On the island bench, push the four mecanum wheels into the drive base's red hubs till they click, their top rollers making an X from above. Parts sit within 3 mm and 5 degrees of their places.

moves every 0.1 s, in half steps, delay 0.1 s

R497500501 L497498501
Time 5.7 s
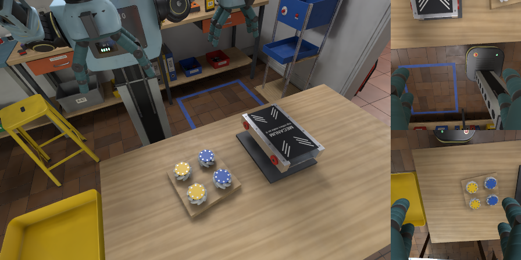C548 R454552336500600500595500530112t519434631i519566631m481566631r481434631e386513370 L521566402500600500405500470111t519566631i519434631m481434631r481566631e524516479

R497504501 L497502501
R497514503e503516499 L497514501e501514498
R495530503e502532501 L497530503e501532498
R495546503e500548500 L497548503e501548498
R496562501e499556497 L497560501e503556499
R497564501e499558496 L497564501e503558499
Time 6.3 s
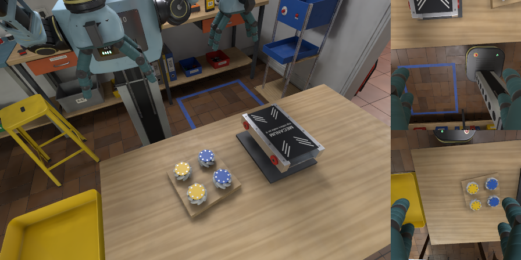C548 R454558337500600500595500530112t519434631i519566631m481566631r481434631e386519370 L521571402500600500405500470111t519566631i519434631m481434631r481566631e524522479

R497560501e501558498 L497560501e503556499
R497554501e503556499 L495554503e501554498
R495550503e503554499 L495550503e501552498
R495550503e502554501 L497548503e501552498
R495550503e502554501 L497550501e501552498
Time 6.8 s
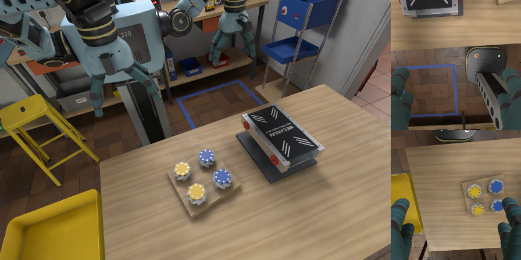C548 R454569336500600500595500530112t519434631i519566631m481566631r481434631e386528369 L521582402500600500405500470111t519566631i519434631m481434631r481566631e524531479

R497552501e502556501 L497550501e501554498
R497552501e503556499 L497552501e501554498
R497548501e504556501 L497546501e499552497
R497534501e507550504 L497534501e497544497
R497518503
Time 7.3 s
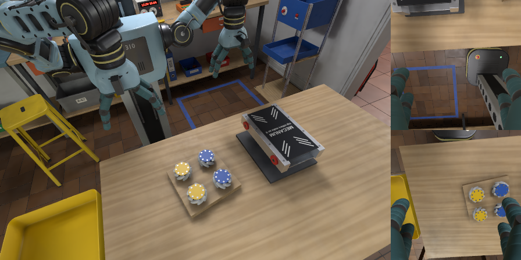C548 R454581336500600500595500530112t519434631i519566631m481566631r481434631e386541370 L521594402500600500405500470111t519566631i519434631m481434631r481566631e524544479

hold
hold
hold
hold
R487506494498518499500t500508500i500492500m500492500r500508500 Lt500492500i500508500m500508500r500492500
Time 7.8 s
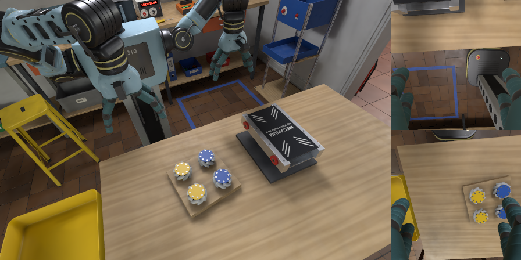C548 R454582337500600500595500530112t519434631i519566631m481566631r481434631e386543370 L521595402500600500405500470111t519566631i519434631m481434631r481566631e524545479

R478512484496540499500t500512500i500488500m500488500r500512500 Lt500488500i500512500m500512500r500488500
R464520474494568498500t500511500i500489500m500489500r500511500 Lt500488500i500512500m500512500r500488500
R456524467495588496500t500511499i500489499m500489499r500510499 Lt500489500i500511500m500511500r500489500
R449528462495600496500t500511500i500489500m500489500r500511500 Lt500489500i500511500m500511500r500489500
R447530462493604496500t500511500i500489500m500489500r500511500e456500486 Lt500489500i500511500m500511500r500489500
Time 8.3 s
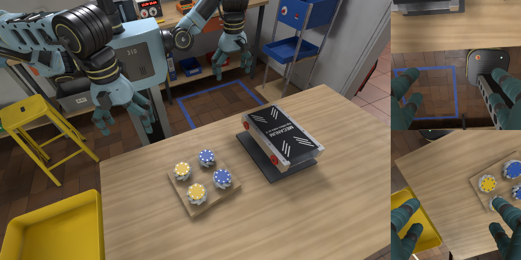C548 R448586331500600497599499485082t519451631i519550631m481550631r481450631e380542368 L521595402500600500405500470083t519549631i519450631m481450631r481550631e524546479

R447530462492606498500t500505501e459504484 Lt500496500i500507500m500507500r500493500
R447530462492606498500t500518498i500473497m500473497r500527497 Lt500483498i500527497m500527497r500473497
R447530462492606498500t500504500i500494500m500494500r500506500e468510483 Lt500496500i500506500m500506500r500494500
R446530459492608498500t500517497i500474495m500474495r500526495e471510486 Lt500482497i500527495m500527495r500473495
R448530460492608498500t500492500i500510500m500510500r500490500e471516484 Lt500507500i500490500m500490500r500510500
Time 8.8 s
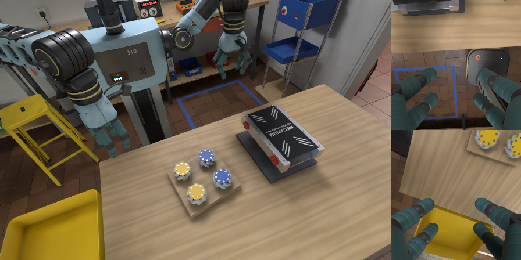C548 R438592323498600492567495426051t519465631i519532631m481532631r481468631e373542366 L521595402500600500405500470051t519535631i519468631m481468631r481532631e524546479

R448530460492608498500
R448530460492606498500t500489501 Lt500511501
R448530460492606498500e480518485
R448530460492606498500
R448532460492608498500e481526481
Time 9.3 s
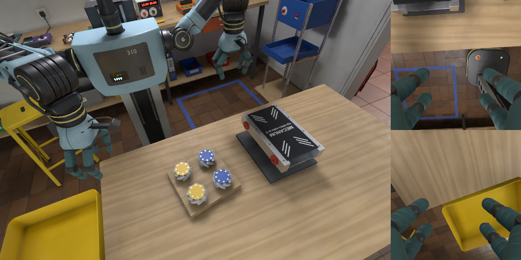C548 R428598315493599491497490401066t519458631i519540631m481540631r481459631e368545363 L521595402500600500405500470066t519541631i519459631m481459631r481541631e524546479

R446530459492608498500
R448530460492606498500e483530480
R453526464492596498500
R457524469492584498500
R466518476494568498500
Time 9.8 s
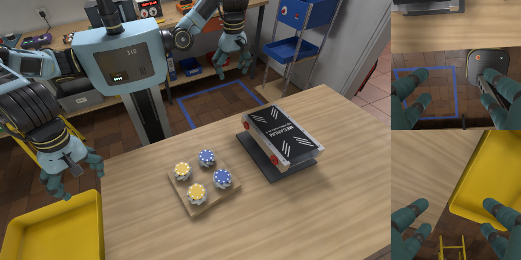C548 R417605305489599493427487433067t519458631i519541631m481541631r481459631e364551359 L521595402500600500405500470066t519541631i519459631m481459631r481541631e524546479

R474514483496550499500
R482508490498530499500
R491504495498516499500
hold
hold
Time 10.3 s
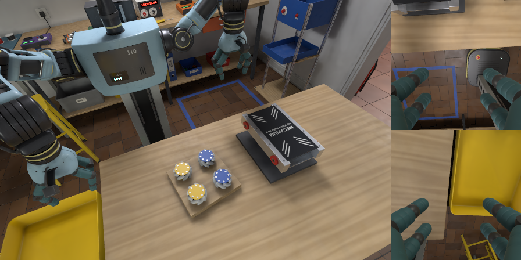C548 R414607303488599494413486453067t519458631i519541631m481541631r481459631e364552358 L521595402500600500405500470066t519541631i519459631m481459631r481541631e524546479

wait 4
R497498503 L497498503
hold
R495498503
hold
R497498503
hold
hold
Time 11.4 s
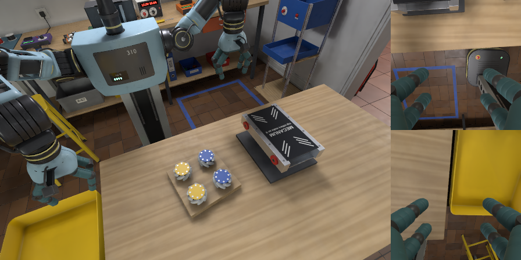C548 R414607303488599494413486453067t519458631i519541631m481541631r481459631e363552358 L521595402500600500405500470066t519541631i519459631m481459631r481541631e524546479

hold
L502500501497498501500
L509500499494494506500e515522505
L518504495487488513500e527542509
L528508490485484520500e539564511
L535516484481480525500e547582505
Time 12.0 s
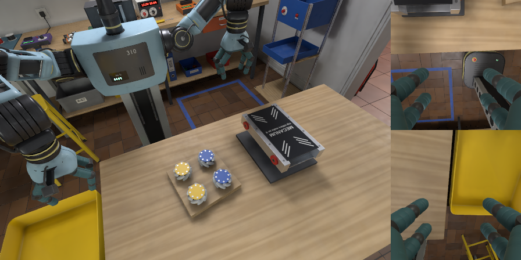C548 R414607303488599494413486453067t519458631i519541631m481541631r481459631e363552358 L524596401494600494407492465066t519541631i519459631m481459631r481541631e527551481

L536526474481480532500e554600497
L532538460482480536500e559618479
L521550442483484539500e559626456
L503560421487488540500e557630428
L478566400494496538500e548632400
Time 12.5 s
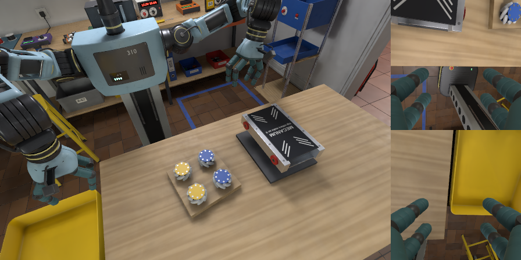C548 R414607303488599494413486453067t519458631i519541631m481541631r481459631e363552358 L530604392470593480418464456067t519541631i519458631m481459631r481541631e539575476

L448564382500504534500e539620368
L418558366505512525500e521600341
L387546356508518513500e502568322
L363530354513524500500e481530307
L348514362516522490500e461498306
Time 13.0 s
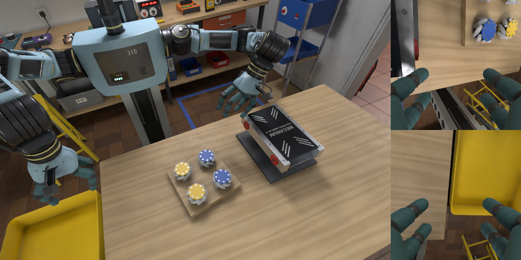C548 R414607303488599494413486453067t519458631i519541631m481541631r481459631e363552358 L514615365452587487422451460067t519541631i519458631m481458631r481541631e543594444

L342500372518518483500e440462310
Re504502499 L348490387521508475500e424436328
L362482400519500468500e409414348
L385476416513494460500e403406378
L407470430506488456500e400400402
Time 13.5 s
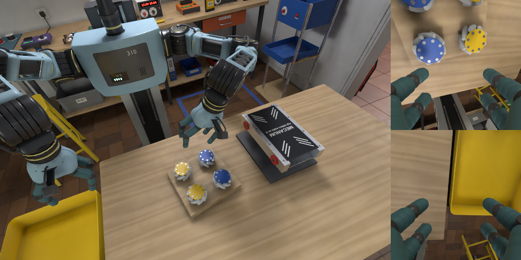C548 R414607303488599494413486453067t519458631i519541631m481541631r481459631e363551358 L485615341467594504413471460067t519541631i519458631m481458631r481542631e528582409

L431466441500484454500e404406428
L452464453497484457500e411416450
L468466464494484462500e425430467
L481472475493488470500e442448479
L490480484494492479500e460466487
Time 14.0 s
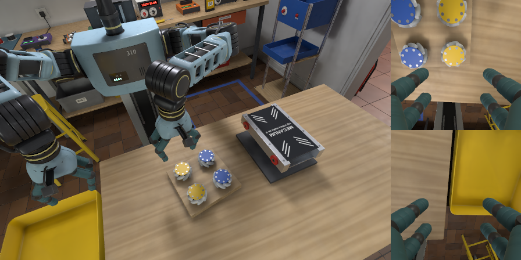C548 R413607303488599494413486453067t519458631i519541631m481541631r481459631e363551358 L475609332493600502413495452067t519541631i519458631m481458631r481542631e513567399

L496488492
hold
hold
hold
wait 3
L501498504
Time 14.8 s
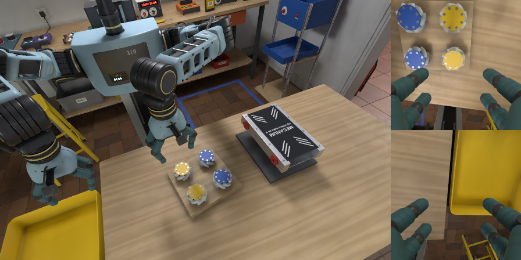C548 R413607303488599494413486453067t519458631i519541631m481541631r481459631e363551358 L474607330500600500414500450067t519541631i519458631m481458631r481542631e508563398

hold
hold
hold
L501518503
L503542503
L505570504
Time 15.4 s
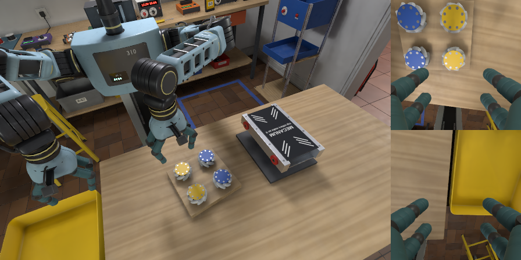C548 R413607303488599494413486453067t519458631i519541631m481541631r481459631e363551358 L475608330500600500414500450067t519541631i519458631m481458631r481542631e509563398

L508590502
L505602504
L505606504498500499500t500495500i500505500m500505500r500495500
L501594503
L501580504t500495500i500505500m500505500r500495500
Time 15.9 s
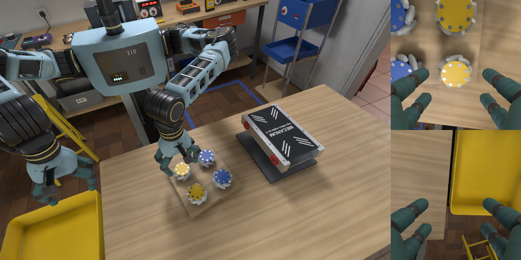C548 R414607303488599494413486453067t519458631i519541631m481541631r481459631e363551358 L476629330500600500414500449060t519538631i519461631m481461631r481539631e513572397

L499558502t500495500i500505500m500505500r500495500
L499540504t500495500i500505500m500505500r500495500
L499522502t500495500i500505500m500505500r500495500
Lt500495500i500505500m500505500r500495500
Lt500495500i500505500m500505500r500495500
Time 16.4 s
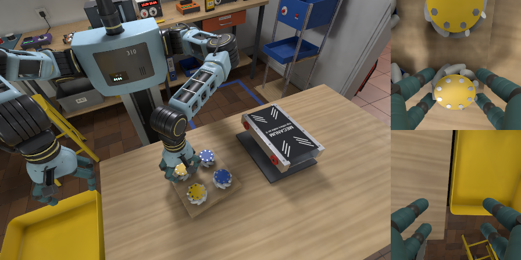C548 R413607303488599494413486453067t519458631i519541631m481541631r481459631e363551358 L476638330500600500414500449047t519531631i519467631m481468631r481532631e513576397

Lt500495500i500505500m500505500r500495500
Lt500501500i500499500m500499500r500495500
Lt500493498i500510498m500510498r500490498
R501502504 L499486502t500478493i500533489m500533489r500469489
R506506508 L499460502t500465485i500550473m500550473r500453474
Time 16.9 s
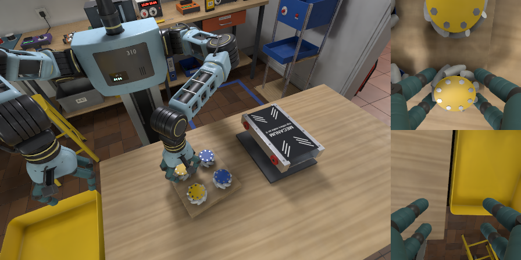C548 R414607303488599494413486453067t519458631i519541631m481541631r481459631e363551358 L476638330500600500414500449042t519528630i519470631m481470631r481528631e513576397

R510510514 L499422502t500463482i500553466m500553466r500449467
R517516518 L501388504
R520518521500498500500 L499370504t499465483i500552467
R518518521 L499372504
R515516518 L499392502
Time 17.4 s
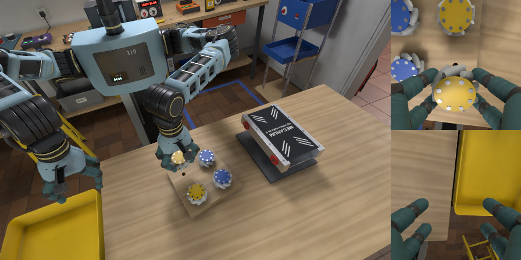C548 R417610306488599494413486452067t519458631i519541631m481541631r481459631e364552358 L476617330500600499414500449039t520526630i519471631m481472631r481527631e512568398

R512512514 L499414502
R509508511 L499442502e483474501
Le487482500
L499486504
hold
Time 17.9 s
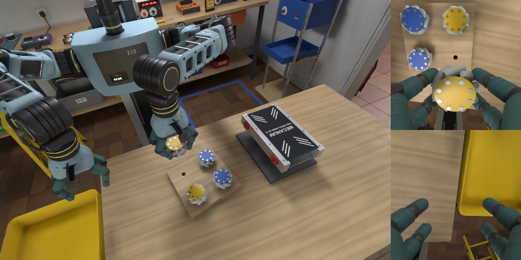C548 R419612308488599494413486452067t519458631i519541631m481541631r481459631e364552358 L476606330500600500414500449039t520526630i519471631m481472631r481527631e509563398

hold
hold
B500502500
B502510501
B504521501
L508500502499500502500 B505531502
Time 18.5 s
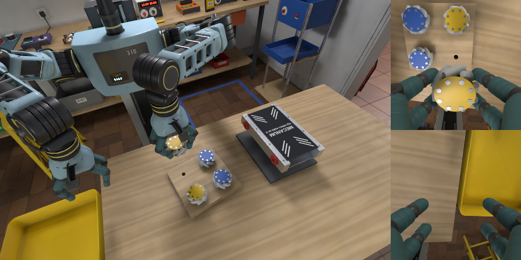C548 R420612308488599494413487452067t519458631i519541631m481541631r481459631e369552358 L477605330501600500414501449039t520526630i519471631m481472631r481527631e513562399

B506540503
B508549504
B509556504
B510560504
B511563505
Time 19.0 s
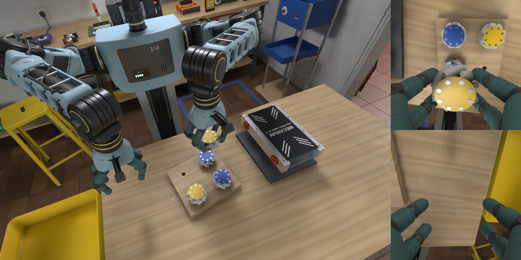C548 R445612312488599494414486451067t519458631i519541631m481541631r481459631e390552361 L502605335500600500414500448039t520526630i519471631m481472631r481527631e535562404

B511564505
B510564505
L501498504 B510561504
R497498503 B509557504
B508551504
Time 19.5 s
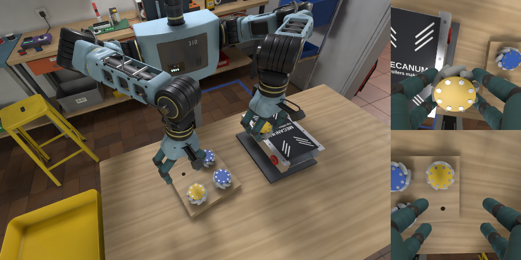C548 R486612318488599493415486450067t519458631i519541631m481541631r481459631e433552367 L542606342500600500415499447039t520526630i519471631m481472631r481527631e576562412

B507544503
R494500500498500499500 B506535502
R494500500 B504525502
B502514501
hold
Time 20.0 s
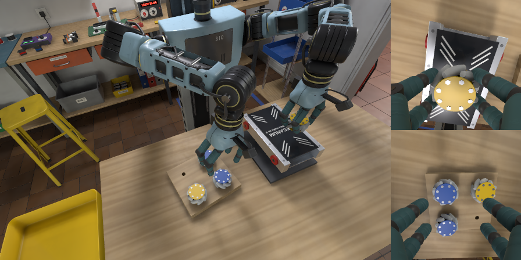C548 R507612322488599493415485449067t519458631i519541631m481541631r481459631e450552370 L564606346499600500416499446039t520526630i519471631m481472631r481527631e593562416

Lt499466484i501552466m501551466r501450467
hold
hold
hold
hold
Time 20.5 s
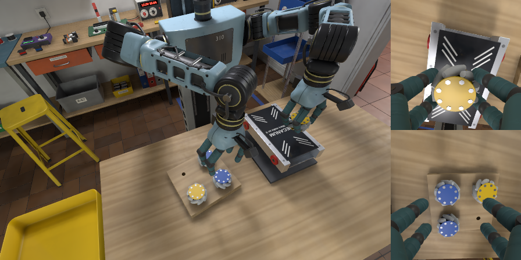C548 R506612322488599493415486449067t519458631i519541631m481541631r481459631e450552370 L563605346500600500416500446039t520527630i519471631m481472631r481527631e593562416

hold
hold
R499522502 Li501552466m501551466r501450467
R501548503 Li501552466m501551466r501450467
R501580503500502500500e497544476 Li501552466m501551466r501450467
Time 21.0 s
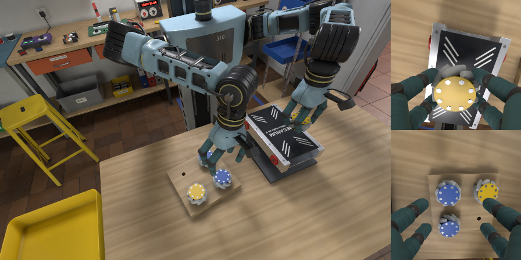C548 R507614322488599492415486449067t519458631i519541631m481541631r481459631e450553369 L563605346500600500416500446039t520527630i519471631m481472631r481527631e593562416

R501602503t500505500i500495500m500495500r500505500e498554474 Li501552466m501551466r501450467
R499602502e499552477 Li501552466m501551466r501450467
R499590502t500505500i500495500m500495500r500505500e506542483 Li501552466m501551466r501450467
R499566504t500505500i500495500m500495500r500505500e506530487 Li501552466m501551466r501450467
R499548504t500505500i500495500m500495500r500505500e507522492 Li501552466m501551466r501450467
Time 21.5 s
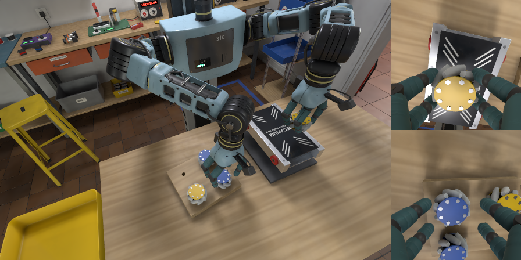C548 R507633321488599493415486450057t519463631i519537631m481537631r481463631e450562365 L563606346500600500416500446039t520527630i519471631m481472631r481527631e593562416

Rt500505500i500495500m500495500r500505500 Li501552466m501551466r502450467
Rt500505500i500495500m500495500r500505500 Li502552466m502551466r502450467
R499502502t500505500i500495500m500495500r500505500 Li502552466m502551466r502450467
Rt500505500i500495500m500500501r500505500 Lt498466485i502552466m502551466r502450467
Rt500506499i500491499m500490499r500510499 Li502552466m502551466r502450467
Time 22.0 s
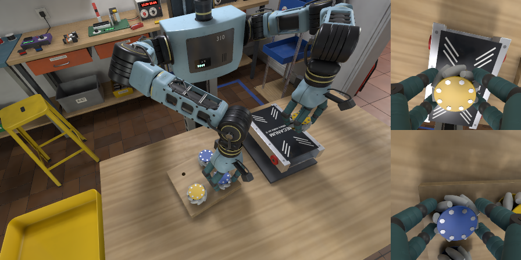C548 R507638322488599493415486450044t519470631i519531631m481532631r481469631e450563365 L563605346500600500416500446039t519527630i519471631m481472631r481527631e593562416

Rt500521493i500468489m500467489r500531489 Li502552466m502551466r502450467
R499486502t500534484i500451473m500450472r500548474 L505500504496500505500i502552466m502551466r502450467
R499458502t500537481i500448466m500447466r500552467 L516502509493502515500i502552466m502551466r502450467
R499432502504502493500t499535483i500449467 L530504516486504529500i502552466m502551466r502450467
R499416504508502482500 L546506521478504541500i502552466m502551466r502450467
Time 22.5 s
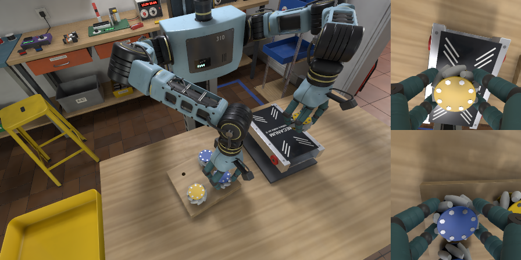C548 R507633321489599493415487450038t520474630i519528631m481529631r481472631e449561365 L565606347493600496416492447039t519527630i519471631m481472631r481527631e598564419

R501422504517504468500 L555508524473504550500i502552466m502551466r502450467
R506440506523504455500e446506499 L561510526472506554500i502552466m502551465r502450467
R511466510529504444500e439524495 L561512526471506556500i502552466m502551465r502450467
R517486512531506439500 L561512524473506556500i502552466m502551466r502450467
R521498513532506435500 L560516524472506558500i502552466m502551466r502450467
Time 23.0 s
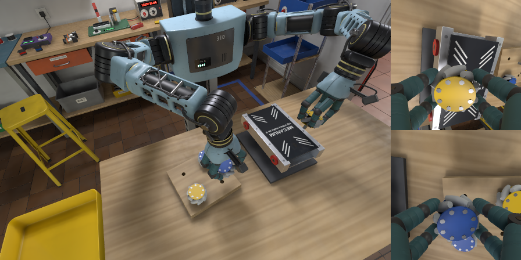C548 R510622323520598509415522453038t519474630i519528631m481529631r481472631e438563365 L576608351457588479424452456039t519527630i519471631m481472631r481527631e616575437

R521506513532506435500 L559518526472506558500t499466485i502552466m502551466r502450467
R523510514531506432500 L559524526471506558500i502552466m502551466r502450467
R523512514531506432500 L558526523471506556500i502552466m502551465r502450467
R522514516533506433500 L554532522471506556500i502552466m502551465r502450467
R522514516532506435500 L550538521471506556500i502552466m502551466r502450467
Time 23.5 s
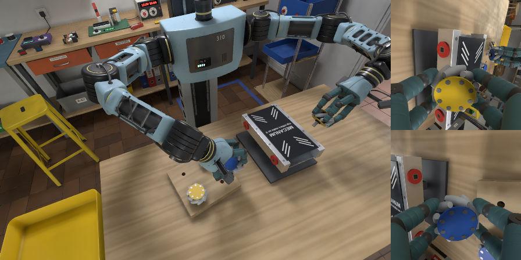C548 R515623326558577526431563464038t519474630i519528631m481529631r481472631e428574364 L586612355427561468447421470039t519527630i519471631m481472631r481527631e623586449

R523516514532508435500e473604504 L546544519471504556500i502552466m502551466r502450467e503542516
R525516514532508435500e482614509 L541550516471504556500i502552466m502551466r502450467e494560500
R523516514531508437500e492618512 L532550513472504554500i502552466m502551465r502450467e487564487
R519514513527506444500e504610514 L520550509474504548500i502552466m502551465r502450467
R515514511522506452500e507596517 L513544506478502541500i502552466m502551465r502450467
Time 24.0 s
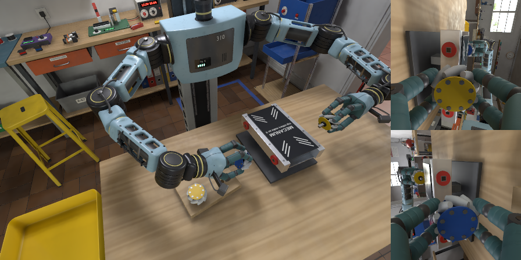C548 R522625329587533536470594486038t519474630i519528631m481529631r481472631e422598366 L595622358409517463485402492039t519527630i519471631m481472631r481527631e622600452

R511510510519504462500e513580517 L504536506483502532500i502552466m502551465r502450467
R508506509513502473500e515560513 L501524504489502522500i502552466m502551465r502450467
Re512536508 L497512503i502552465m502551465r502450466
Li502552465m502551465r502450466
Li502552466m502551466r502450467
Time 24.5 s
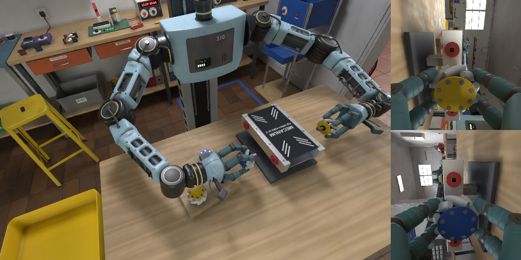C548 R524626330592514537487599495038t519474630i519528631m481529631r481472631e423609368 L596626359407500463500400500039t519527630i519471631m481472631r481527630e619607449

Li502552466m502551465r502450467
Li502552466m502551465r502450467
Li502552466m502551466r502450467
Li502552466m502551466r502450467
Li502552466m502551466r502450467
L496496501i502552465m502551465r502450466
Li502552466m502551465r502450467
Li502552466m502551465r502450467
Li502552466m502551465r502450467
Li502552466m502551465r502450467
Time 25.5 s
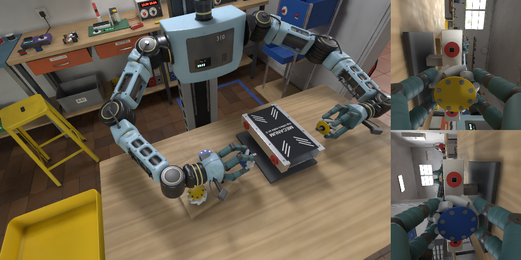C548 R524626330592514537487599495038t519474630i519528631m481529631r481472631e423610368 L595626359407500463500400500039t519527630i519471631m481472631r481527631e619607448

Lt499466486i502552466m502551465r502450467
R499500502 L498498499i502552466m502551465r502450467
R506500494 L497500491i502552466m502551465r502450467
R515502486 L497502478i502552465m502551465r502450466
R527506475498500499500e552512488 L494506462501502498500i502552465m502551465r502450466
R536508468e570516487 L488508452i502552465m502551465r502450466
R538508473498500499500e569516489 L482506452i502551466m502551465r502450467
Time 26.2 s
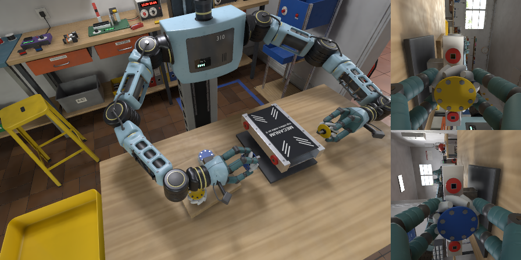C548 R528627327592514537488599494038t519474630i519528631m481529631r481472631e430611367 L595627353407500464500400500039t519527630i519471631m481472631r481527631e616608441

R537504485498500499500t499534484i501449466m501448465e557512493 L476504463501500498500i502551466m502551465r502450467
R530500499e541512497 L476500477i502551466m502551465r502450467
R523498506 L478498489i502551466m502551465r502450467
R518498508 L479498493i502551466m502551465r502450467
R516500509 L480498496i502551466m502551465r502450467
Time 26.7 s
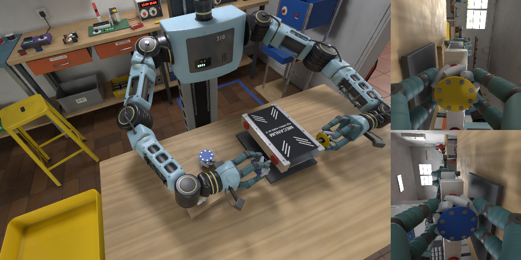C548 R534628325592514537488599494038t519474630i519528631m481529631r481472631e437613366 L591628348407501464499400499039t519527630i519471631m481472631r481527631e613608436

R514500509e514510502 L482498496i502551466m502551465r502450467
R514498509e516512503 L482498496i502551466m502551465r502450467
R514498509e518512504 L482498496i502551466m502551465r502450467
R516498509t499534485i501449467m501448466r501550468e520510502 L480496496i502551466m502551465r502450467
R518500510e518508502 L478498495i502551466m502551465r502450467
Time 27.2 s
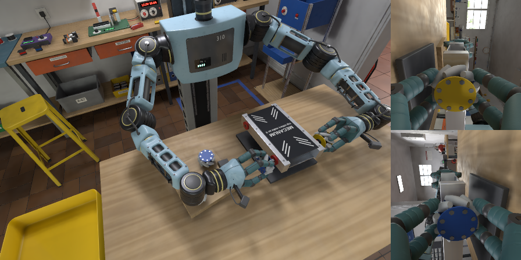C548 R538628326592514537488599494038t519474630i519528631m481529631r481472631e440615367 L587628346407501464499400499039t519527630i519472631m481472631r481527631e613608436

R520498511 L478498495i502551466m502551465r502450467
R520498511i501449466m501448465r501550467 L477498494i502551466m502551465r502450467
R520498511i501449466m501448465r501550467 L477498494i502551466m502551465r502450467
R523498512i501449466m501449466r501550468 L473498493i502551466m502551465r502450466
R525500513t499534483i500449467m500449467 L471498491t500464482i500551467m500551467r500450467
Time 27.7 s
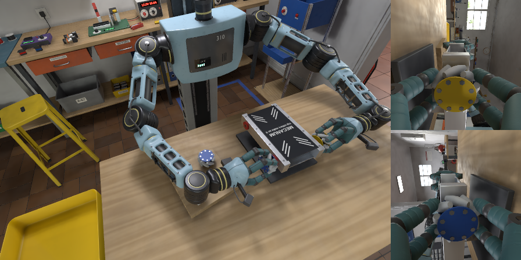C548 R540628327592514537488599494038t519474630i519528631m481529631r481472630e441616367 L586628345407501463499400499039t519527630i519472630m481472631r481527631e613608436

hold
hold
R525500513 L473498491500502500500
R523500512
hold
hold
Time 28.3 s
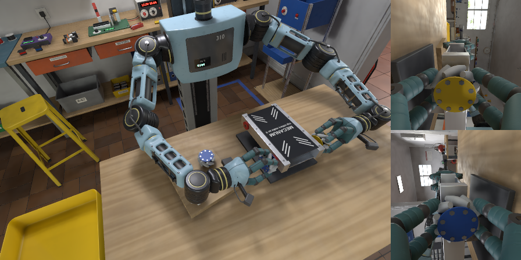C548 R540628327592514537488599494038t519474629i519528631m481529631r481473630e442616367 L585628345407502464498400500038t520526629i519471630m481472631r481526630e613608436

R516500509 L480498496
R508500507 L488498498
R501500503 L496498501
R494500500 L503498503
L505498504
R494500500
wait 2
R496498501t499527489i500458479m500458479r500541479 L501498503t499473489i500542479m500542479r500459479
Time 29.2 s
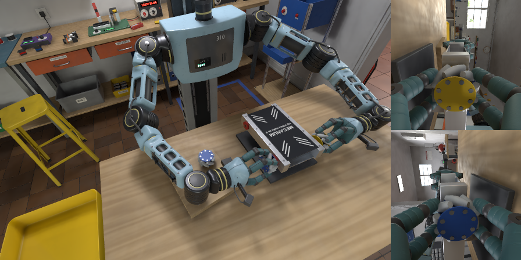C548 R540628327592514537488599494038t519474630i519528631m481529631r481472630e442616367 L585628345407502464498400500039t520526629i519471630m481472631r481527630e613609436

R497498501t500510498i500484496m500484496r500515496 L499496502t500490498i500516496m500516496r500485496
R497496501t500499500i500501500m500501500r500499500 Lt500501500i500499500m500499500r500501500
R494496500t500497500i500503500m500503500r500497500 L503494503t500503500i500497500m500497500r500503500
R475494494t500496500i500504500m500504500r500496500 L523492512t500505500i500496500m500496500r500505500
R452490484497500501500t499492500i500507500m500507500r500493500 L548486522501500498500t499509501i500493500m500494500r500509500
R427484474494498513500t499493501i500507500m500506500r500493501 L566466530507498485500t499507501i500494500m500494500
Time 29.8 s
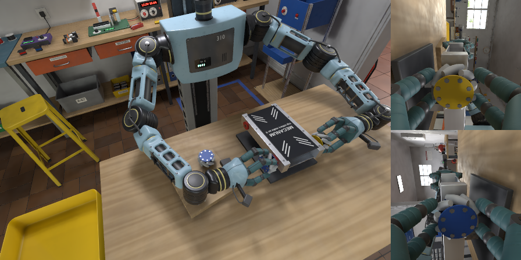C548 R537627326592514537488599494049t519468630i519533631m481534631r481467630e440616367 L589627346407502464498400499051t520532630i519465631m481465631r481532631e613608437

R413478469487498527500i500504500m500504500r500495501 L563438531514498469500i500496500
R409468470480496542500m500501500r500498500 L529408520521496454500i500499500m500499500
R412456473475494551500t500495500i500505500m500504500r500495500 L485388508526494445500t499505500i500496500m500496500r500505500
R415448476473494556500t500495500 L432396503528494440500i500497500
R419444478472494558500i500504500e480408485 L396416502529494438500e515408511
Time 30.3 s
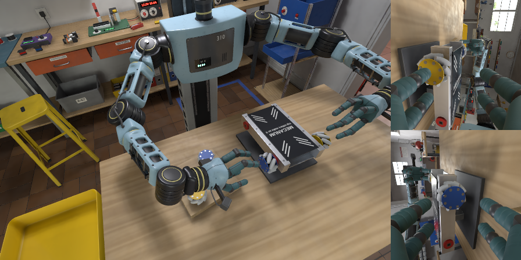C548 R521622320585539536465592482062t519461631i519539631m481539631r481461631e432607365 L594613350412530464473405487062t519539631i519460631m481461631r481539631e619597442

R421442478472496558500 L370444506529494436500t500502500
R423440479471496558500 L359466506529492436500
R422440481471494558500 L352480508529492438500
R424442481472494558500 L352488508529492438500
R424446481472494558500 L350492508529494438500
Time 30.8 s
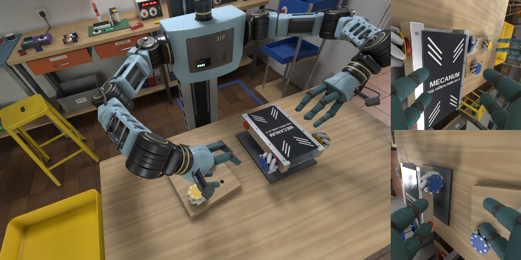C548 R503611315557578525431562462067t519458631i519542631m481541631r481459631e429587362 L565604350440575473433434465066t519541631i519459631m481459631r481541631e617576438

R422452481472494560500 L350496508529494438500e404406401
R420464480472494560500 L350500508529492436500e377410394
R420482480472494558500 L354506509529492438500e353420397
R435510485474494553500 L368516509527494444500
R455534489476496547500 L388526507523494451500
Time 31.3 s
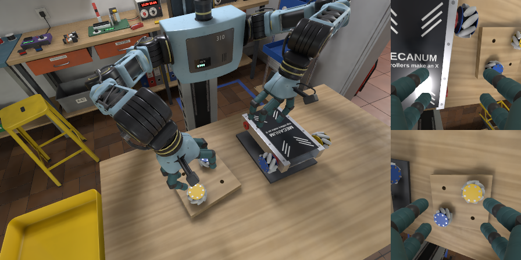C548 R486605310519598509415521451067t519458631i519542631m481541631r481459631e431576363 L535606352479597491416478451066t519541631i519459631m481459631r481541631e593559418

R476542496481496538500 L420536505518496459500
R491538501486496529500 L450538505512498470500
R499524504 L475528505508498484500
R503512503495498509500
L499504504501500498500
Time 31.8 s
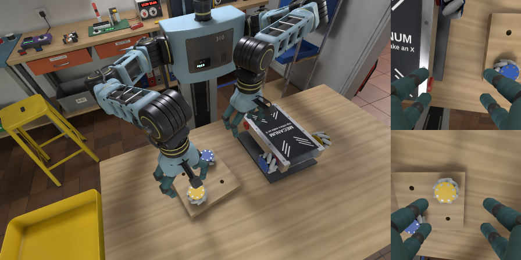C548 R482612308500600500414500448067t519458631i519542631m481541631r481459631e431577363 L525612352500600500414500448066t519541631i519459631m481459631r481541631e576558410

hold
hold
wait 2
R503498505 L503500503
R504498506 L505500504
hold
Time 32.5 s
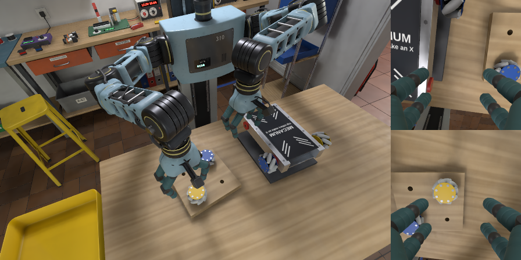C548 R482612308500600500415500448067t519458631i519542631m481541631r481459631e431577363 L525612352500600500414500449066t519541631i519459631m481459631r481541631e576558410

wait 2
L501500504
R501498503
B500499500
B500492500
B500479499
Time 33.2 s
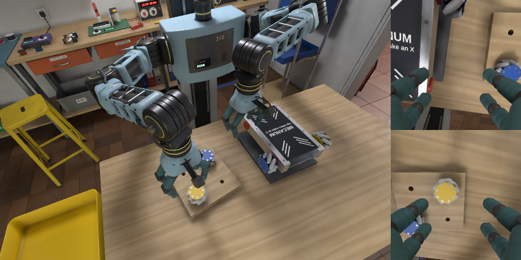C548 R482612308500600500415499448067t519458631i519542631m481541631r481459631e430577362 L525612352500600500414500449066t519541631i519459631m481459631r481541631e575558410

B500465499
B500455498
B500452498
B500455498
B500463499
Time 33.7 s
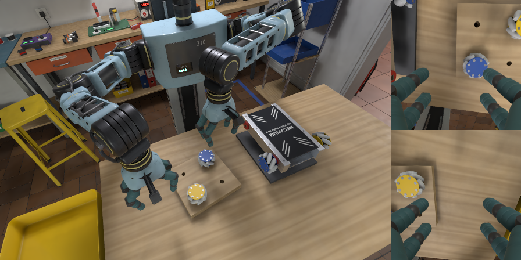C548 R458613300500600500414500449067t519458631i519542631m481541631r481459631e408577355 L501612344500600500414500449066t519541631i519459631m481459631r481541631e554558401

L511498506 B501476499
hold
hold
hold
hold
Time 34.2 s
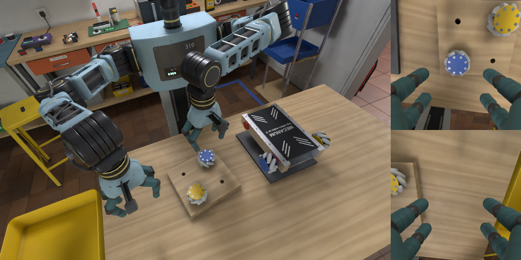C548 R454612298500600500414499449067t519458631i519542631m481541631r481459631e403577352 L497612342500600500414500449066t519541631i519459631m481459631r481541631e549558399

hold
hold
hold
hold
L503502503
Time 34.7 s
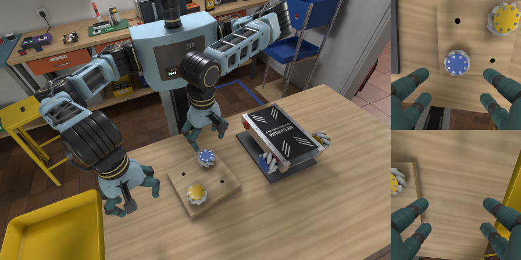C548 R453612298500600500414500449067t519458631i519542631m481541631r481459631e403577353 L496612342500600500414500449066t519541631i519459631m481459631r481541631e548558399

L499522502
L495548503
L495580503
L496602501t500494500i500505500m500505500r500494500
L497604501
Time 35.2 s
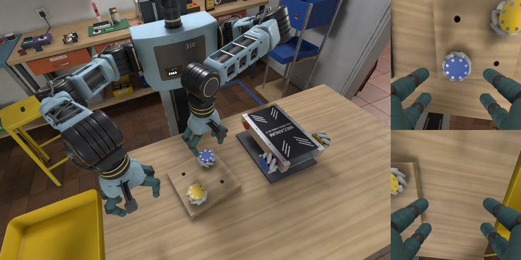C548 R453612298500600500414500449067t519458631i519542631m481541631r481459631e403577353 L496623342500600500414500449065t519540631i519459631m481459631r481540631e548562397

L499590502499502502500i500505500m500505500
L501568504t500495500i500505500m500505500r500495500
L501548504t500495500i500505500m500505500r500495500
L501528504t500495500i500505500m500505500r500495500
Lt500495500i500505500m500505500r500495500
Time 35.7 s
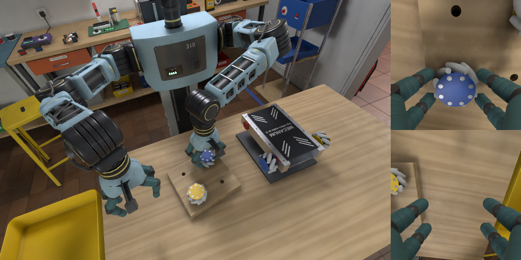C548 R454612298500600500414500449067t519458631i519542631m481541631r481459631e403577353 L495638342499600500413500450049t519532631i519467631m481467631r481532631e549569395

Lt500495500i500505500m500505500r500495500
Lt500500501i500501500m500505500r500496500
Lt500499500i500501500m500502500r500499500
Lt500485496i500523494m500523494r500478494
R509498505 L501486503t500470488i500543480m500543480r500458480
R523498512 L501460503t500462481i500553467m500553466r500448467
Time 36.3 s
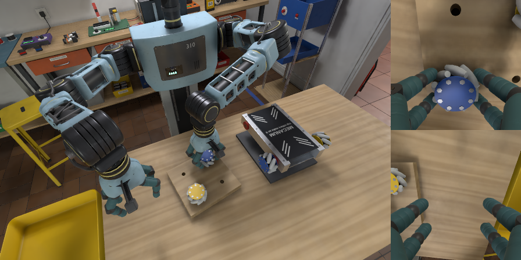C548 R454612298500600500414500449067t519458631i519542631m481541631r481459631e403577353 L495638342499600500413500450041t519528631i519470631m481471631r481528631e549569395

R544498519 L507426504t500464482
R567498528 L515396507t499465483
R580498533 L539388517
R588498533 L573400528t499466484e552452540
R590498534 L601420537
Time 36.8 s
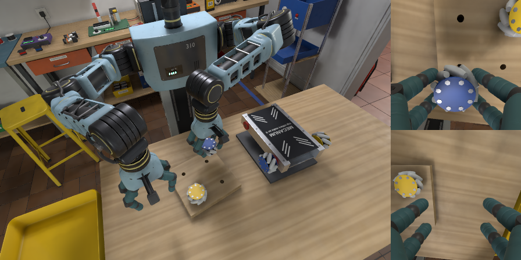C548 R466612303500600500414499449067t519458631i519542631m481541631r481459631e410577351 L500620343499600500413499450039t519526630i519471631m481471631r481526630e554561400

R592498534 L620434544
R586498534 L618444545
R576498531 L608450542
R563498527501502498500e547494503 L589460536
R548500520e541492503 L571468528
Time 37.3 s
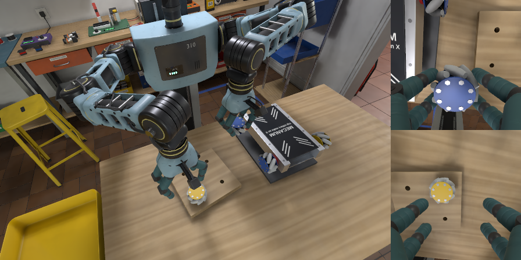C548 R483612309499600500414499449067t519458631i519542631m481541631r481459631e422576351 L523608351499600499413499450039t520526629i519471631m481472631r481526630e570556412

R532500513 L548478520
R516500508
L511494506501500498500
L501498503
hold
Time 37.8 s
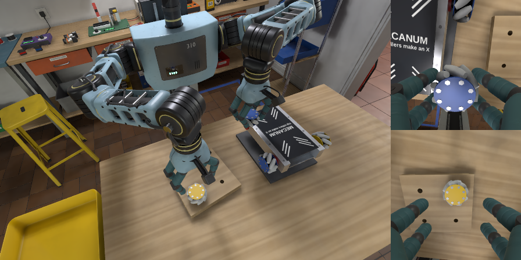C548 R488612310500600500414500450067t519458631i519542631m481541631r481459631e425575351 L529605354499600500413499450039t520526629i519471631m481472631r481526630e574556416

hold
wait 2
R497498503
R495498503
hold
hold
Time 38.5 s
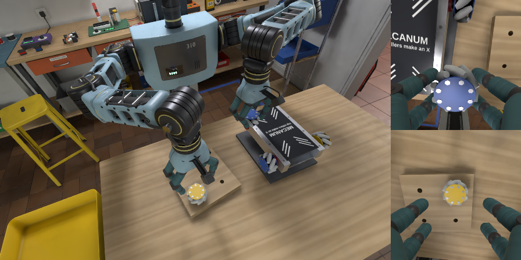C548 R487612310500600500414500450067t519458631i519542631m481541631r481459631e425575351 L529606354500600500413500450039t520526629i519471631m481472631r481526630e574556416

hold
R501522503
R501548503
R502582501 L497498501
R502602501t500506500i500495500m500495500r500505500
R501602503
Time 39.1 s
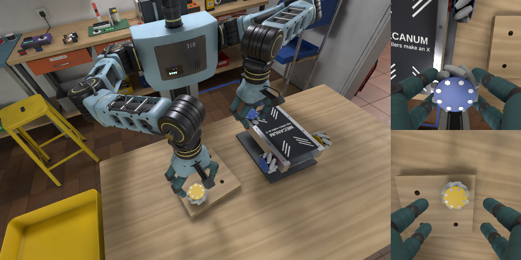C548 R488621310500600500414500449067t519458631i519542631m481541631r481459631e423581351 L529605353500600500413500450039t520526629i519471631m481472631r481526630e574556416

R501590503500500500500i500495500m500495500r500505500
R499568504t500505500i500495500m500495500r500505500
R499548504t500505500i500495500m500495500r500505500
Rt500505500i500495500m500495500r500505500
R499510502t500505500i500495500m500495500r500505500 Li501552467m501552466r501451468
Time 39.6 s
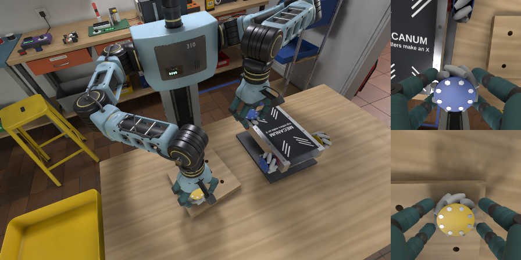C548 R488637310500600500414500450051t519467631i519534631m481534631r481466631e422587350 L529605353500600500413500450039t520526629i519471631m481472631r481526630e574556416

Rt500505500i500495500m500495500r500505500 Li501552467m501552466r501451468
Rt500505500i500495500m500495500r500505500 Li501552467m501552466r501451468
Rt500499500i500495500m500501500r500499500 Li501552467m501552466r501451468
Rt500507499i500489498m500488498r500511498 Li501552467m501552466r501451468
R499486504t500522493i500467488m500466488r500534488 L508500509498500506500i501552467m501552466r501451468
R499458504t500535484i500452473m500450472r500551472e506476500 L523502520493500515500i501552467m501552466r501451468
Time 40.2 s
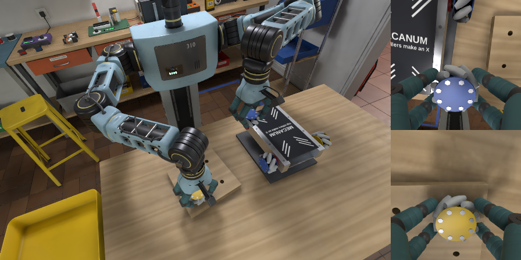C548 R488638310500600500414500449041t519471631i519529631m481530631r481470631e422588350 L529605353500600500413500450039t520526630i519471631m481472631r481526630e574556416

R500426506502500494500t500537481i500449467m500447466r500553466e497464501 L543504537486502529500i501552467m501552466r501451468
R504402514507500485500t499535482 L565506553480504542500t498467485i501552467m501552466r501451468
R510410533514502469500t499534483i500449466r500551467 L578508564475504551500i501552467m501552466r502451468
R517442556523504455500 L585510568474504555500i502552467m502552466r502451468
R522476575527504444500 L584510570473504556500i502552467m502552466r502451468
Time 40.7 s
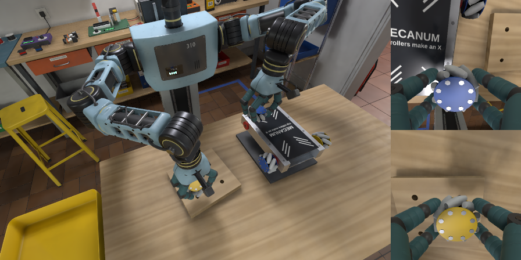C548 R489623313510599505414512450037t519475630i519528631m481529631r481472631e417583350 L540607362475596488416472453039t519526630i519471631m481471631r481526630e592567438

R524498586531506437500 L583510567473504556500i502552467m502552466r502451468
R526508588532506435500 L583510567473504556500i502552467m502552466r502451468
R527510591534506433500e415572523 L585512568473504556500i502552467m502552466r502451468
R528512593534506433500e419574530 L585514568473504556500i502552467m502552466r502451468
R528512593534506433500e425574536 L585514568473504556500i502552467m502552466r502451468
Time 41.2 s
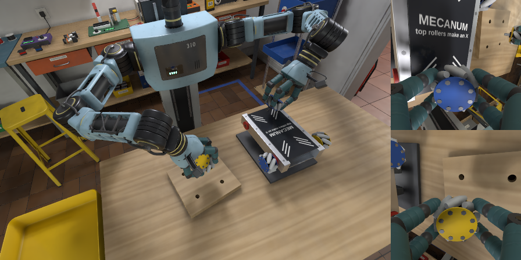C548 R496623331552582523428557460037t520475630i519528631m481529631r481472631e400596353 L556609375439574472434433465039t519526630i519471631m481471631r481526630e597583468

R528514593533506433500 L584518565473506556500i502552467m502552466r502451468
R529514592533506433500 L582522565473506556500i502552467m502552466r502451468
R531516592533506433500 L579534562473506556500i502552467m502552466r502451468
R531516592534504433500 L574546558473504556500i502552467m502552465r502451467
R530514588533506437500 L562558550474504555500i502552466m502552465r502451467
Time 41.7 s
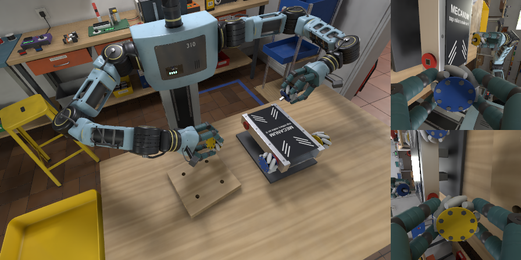C548 R504625350583543536462590479037t520475630i519528631m481529631r481472631e388613363 L573613388414537464467407483039t519526630i519471631m481471631r481526630e594588480

R526514580529506442500 L546566538476504549500i502552466m502552465r502451467
R522512566524506451500 L530562525481502540500i502552467m502552466r502451468
R515510551519504462500 L515554513486502531500i502552466m502552465r502451467
R510506535513502475500 L504538506489502520500i502552466m502552465r502451467
R504502520507502485500 Li502552466m502552465r502451467
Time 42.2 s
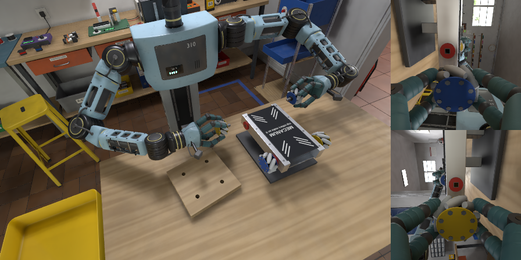C548 R509626364593505537496600498037t520475630i519528631m481529631r481472631e387628374 L581624394407503463497400498039t519526630i519471631m481471631r481526630e596590473

Li502552466m502552465r502451467
L497500501500500500500i502552466m502552465r502451467
Li502552466m502552465r502451467
Li502552466m502552465r502451467
Li502552466m502552465r502451467
Li502552466m502552465r502451467
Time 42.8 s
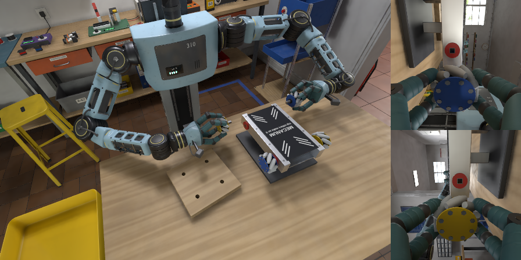C548 R510626366593500537500600500037t520475630i519528631m481529631r481472631e387630375 L581626394407500463500400500039t519526630i519471631m481471631r481526630e596590472

L496498501i502552466m502552465r502451467
Li502552466m502552465r502451467
Li502552466m502552465r502451467
Rt499533484i501449466m501447466r501551467 L496498501i502552466m502552465r502451467
Li502552466m502552465r502451467
Li502552466m502552465r502451467
Li502552466m502552465r502451467
R498500499 Li502552466m502552465r502451467
R504502493 L497498491i502552466m502552465r502451467
R515504486497498501500 L494500479i502552466m502552465r502451467
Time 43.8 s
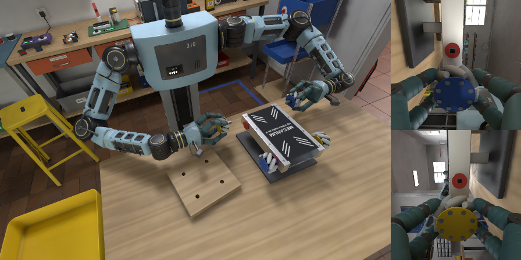C548 R510626366593500537500600500037t520475630i519528631m481529631r481472631e388630375 L581626394407500463500400500039t519526630i519471631m481471631r481526630e596590472

R526506477 L490504461500502500500i502552466m502552465r502451467
R535506469497496501500 L486506451499502497500i502552466m502552465r502451467
R538506475497496501500i501449466m501447466r501551467 L481506454499502497500i502552466m502552465r502451467e509496454
R537504485i501449466m501447466r501551467 L478504463i502552466m502552465r502451467e503496465
R528502497i501449466m501447466r501551467 L476500477i502552466m502552465r502451467
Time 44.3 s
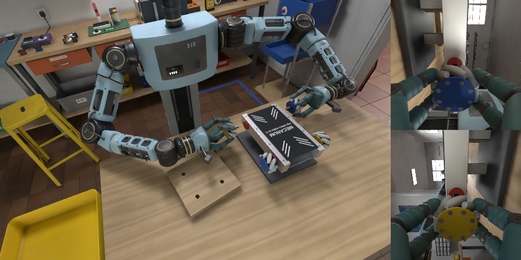C548 R516628361592502539499600499037t520475630i519528631m481529631r481472631e395631372 L579628386407501464499400500039t519526630i519471631m481471631r481526630e597591466

R522500505i501449466m501447466r501551467 L477498488i502552466m502552465r502451467
R516498508i501449466m501447466r501551467 L479498493t499467486i502552466m502552465r502451467
R515498507t499533485i501449466m501447466r501551467 L481498494i502552466m502552465r502451467
R513498506i501449466m501447466r501551467 L483498494i502552466m502552465r502451467
R512498508i501449466m501447466r501551467 L482498496i502552466m502552464r502451467
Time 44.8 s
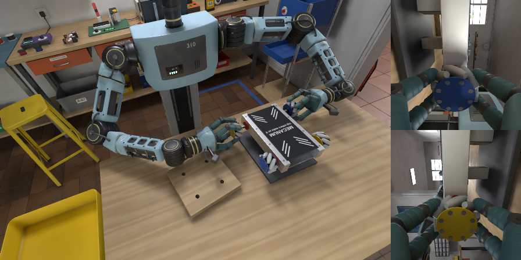C548 R521628362592502539499600498037t520475630i519528631m481529631r481472631e400631370 L575628383407501464499400500039t519526630i519471631m481471631r481526630e598590464

R514498509i501449466m501447466r501551467 L480498496i502552466m502552464r502451467
R514498509i501449466m501448466r501551467 L480498496i502552466m502552465r502451467
R518500510i501449466m501448466r501551467e515498492 L477496494i502552466m502552465r502451467
R518500510i501449466m501448466r502551467 L477496494i502552466m502552465r502451467
R520500511i501449466m501448466r502551467 L477496493i502552466m502552465r502451467
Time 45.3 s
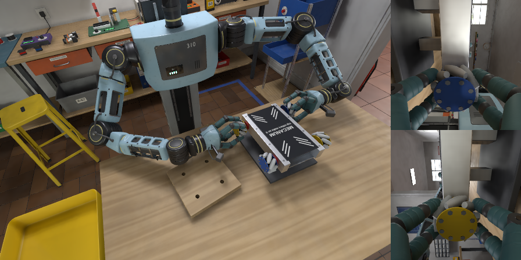C548 R525628363592502539499600498037t520475630i519528631m481529631r481472631e403632369 L571628382407501464499400500039t519526630i519471631m481471631r481526630e598590464

R518498510i502449466m502448466r502551467 L475496494i502552466m502552465r502451467
R522498511t499534483i500449467m500448467 L471498491i502552467m502552465r502451468
R523500512 L470498490t500465483m500552467
hold
R522500511
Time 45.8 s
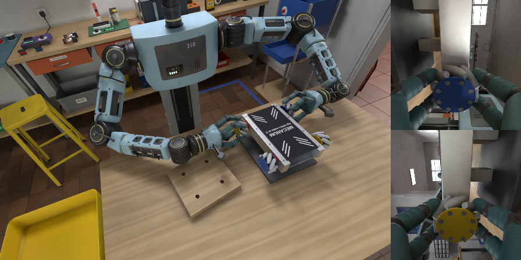C548 R526628363592502539499600498036t520475629i519527631m481529631r481472631e403631369 L571628382407501464498400500038t520526629i519471630m481472631r481526630e598590464

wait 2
R514500509 L478496495
R507500504 L488496498
R499500502 L496496501
R494500500 L501496503
R492500499 L503496503
hold
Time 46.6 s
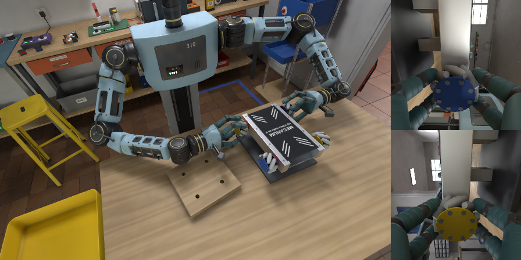C548 R525628363592502539499600498037t520475629i519528631m481529631r481472631e403632369 L571628382407501464498400501038t520526629i519471631m481471631r481526630e598590464

L503496505502500501500
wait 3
R496498501t499518494i500470489m500469489r500530489 L499496502t499482494i500530489m500531489r500471489
Rt500501500i500501500m500501500r500501500 L497496501t500501500i500501500m500501500r500501500
R497496501t500498500i500502500m500502500r500498500 L497494501t500502500i500498500m500498500r500502500
R494496500t500496500i500504500m500504500r500496500 L501494503t500504500i500497500m500497500r500504500
R477494493t500492501i500507500m500507500r500492500 L518492510t500508501i500494500m500494500r500508500
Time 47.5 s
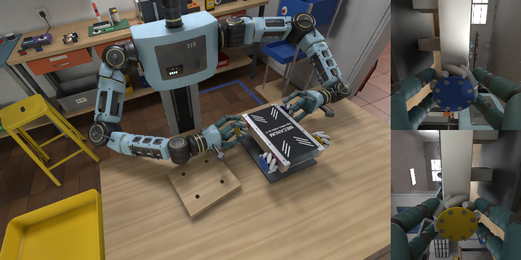C548 R525628363592502539499600498043t520472630i519531631m481533631r481470631e403631369 L571627382406501465499400500045t520528629i519467631m481467631r481529630e598590464

R456492486t499490501i500507500m500507500r500492500 L538490519t499509501i500494500m500494499r500509500
R429486479t499493501i500506500r500494500 L563484533t499506501i500494500
R410476479i500502500m500501500r500498500 L576476544i500497500r500503501
R408454497m500499500 L565454557i500501500m500501500
R418434519t500495500i500504500m500503500r500496500 L543434569t500505500i500498500m500496500r500505500
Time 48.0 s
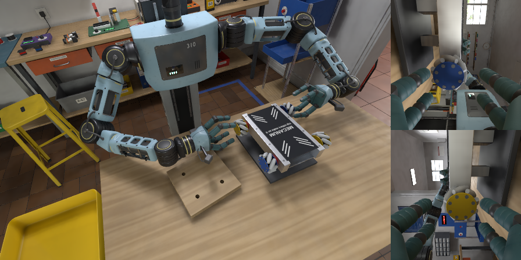C548 R512624359592502538498600498058t519463631i519538631m481539631r481463631e392628371 L583624388407501464499400500060t519537631i519461631m481462631r481537631e597590467

R434426535 L521426570r500505500
R447428539r500496500e443458507 L510430564
R460440533 L505442550
R469456524 L503456537
R480474515 L501472521
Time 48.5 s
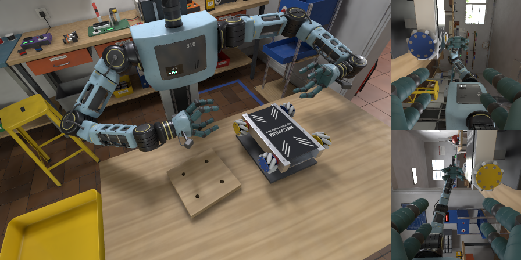C548 R501611366592502538498600498067t519458631i519541631m481541631r481459631e380621373 L587611400407502464498400500066t519541631i519459631m481458631r481541631e595589480

hold
hold
hold
R497498501
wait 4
R496498499
hold
hold
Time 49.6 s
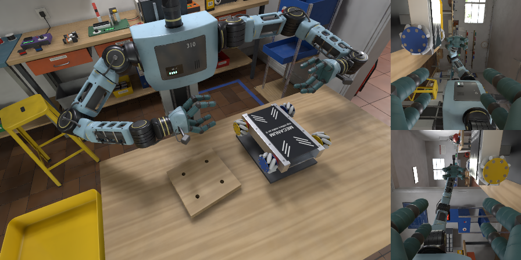C548 R500609367592502539499600498067t519458631i519541631m481541631r481459631e379620373 L587609401407501465499400500066t519541631i519459631m481458631r481541631e594589481

hold
hold
hold
hold
hold
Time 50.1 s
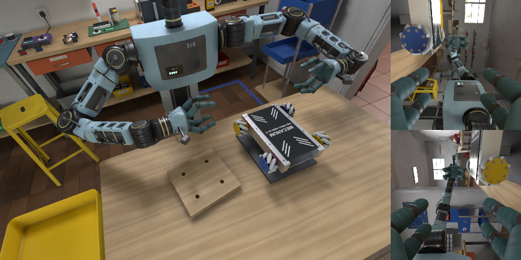C548 R500609366592502539499600498067t519458631i519541631m481541631r481459631e379620373 L587609401407501465499400500066t519541631i519459631m481458631r481541631e594589481

hold
hold
hold
hold
hold
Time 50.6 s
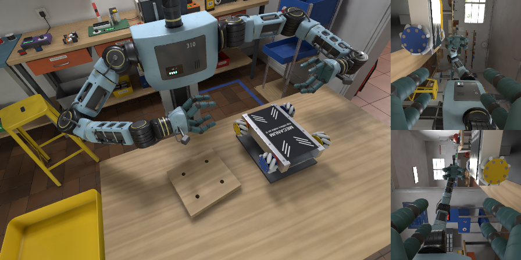C548 R500609366592502539499600498067t519458631i519541631m481541631r481459631e379620373 L587609401407501465499400500066t519541631i519459631m481458631r481541631e594589481

done
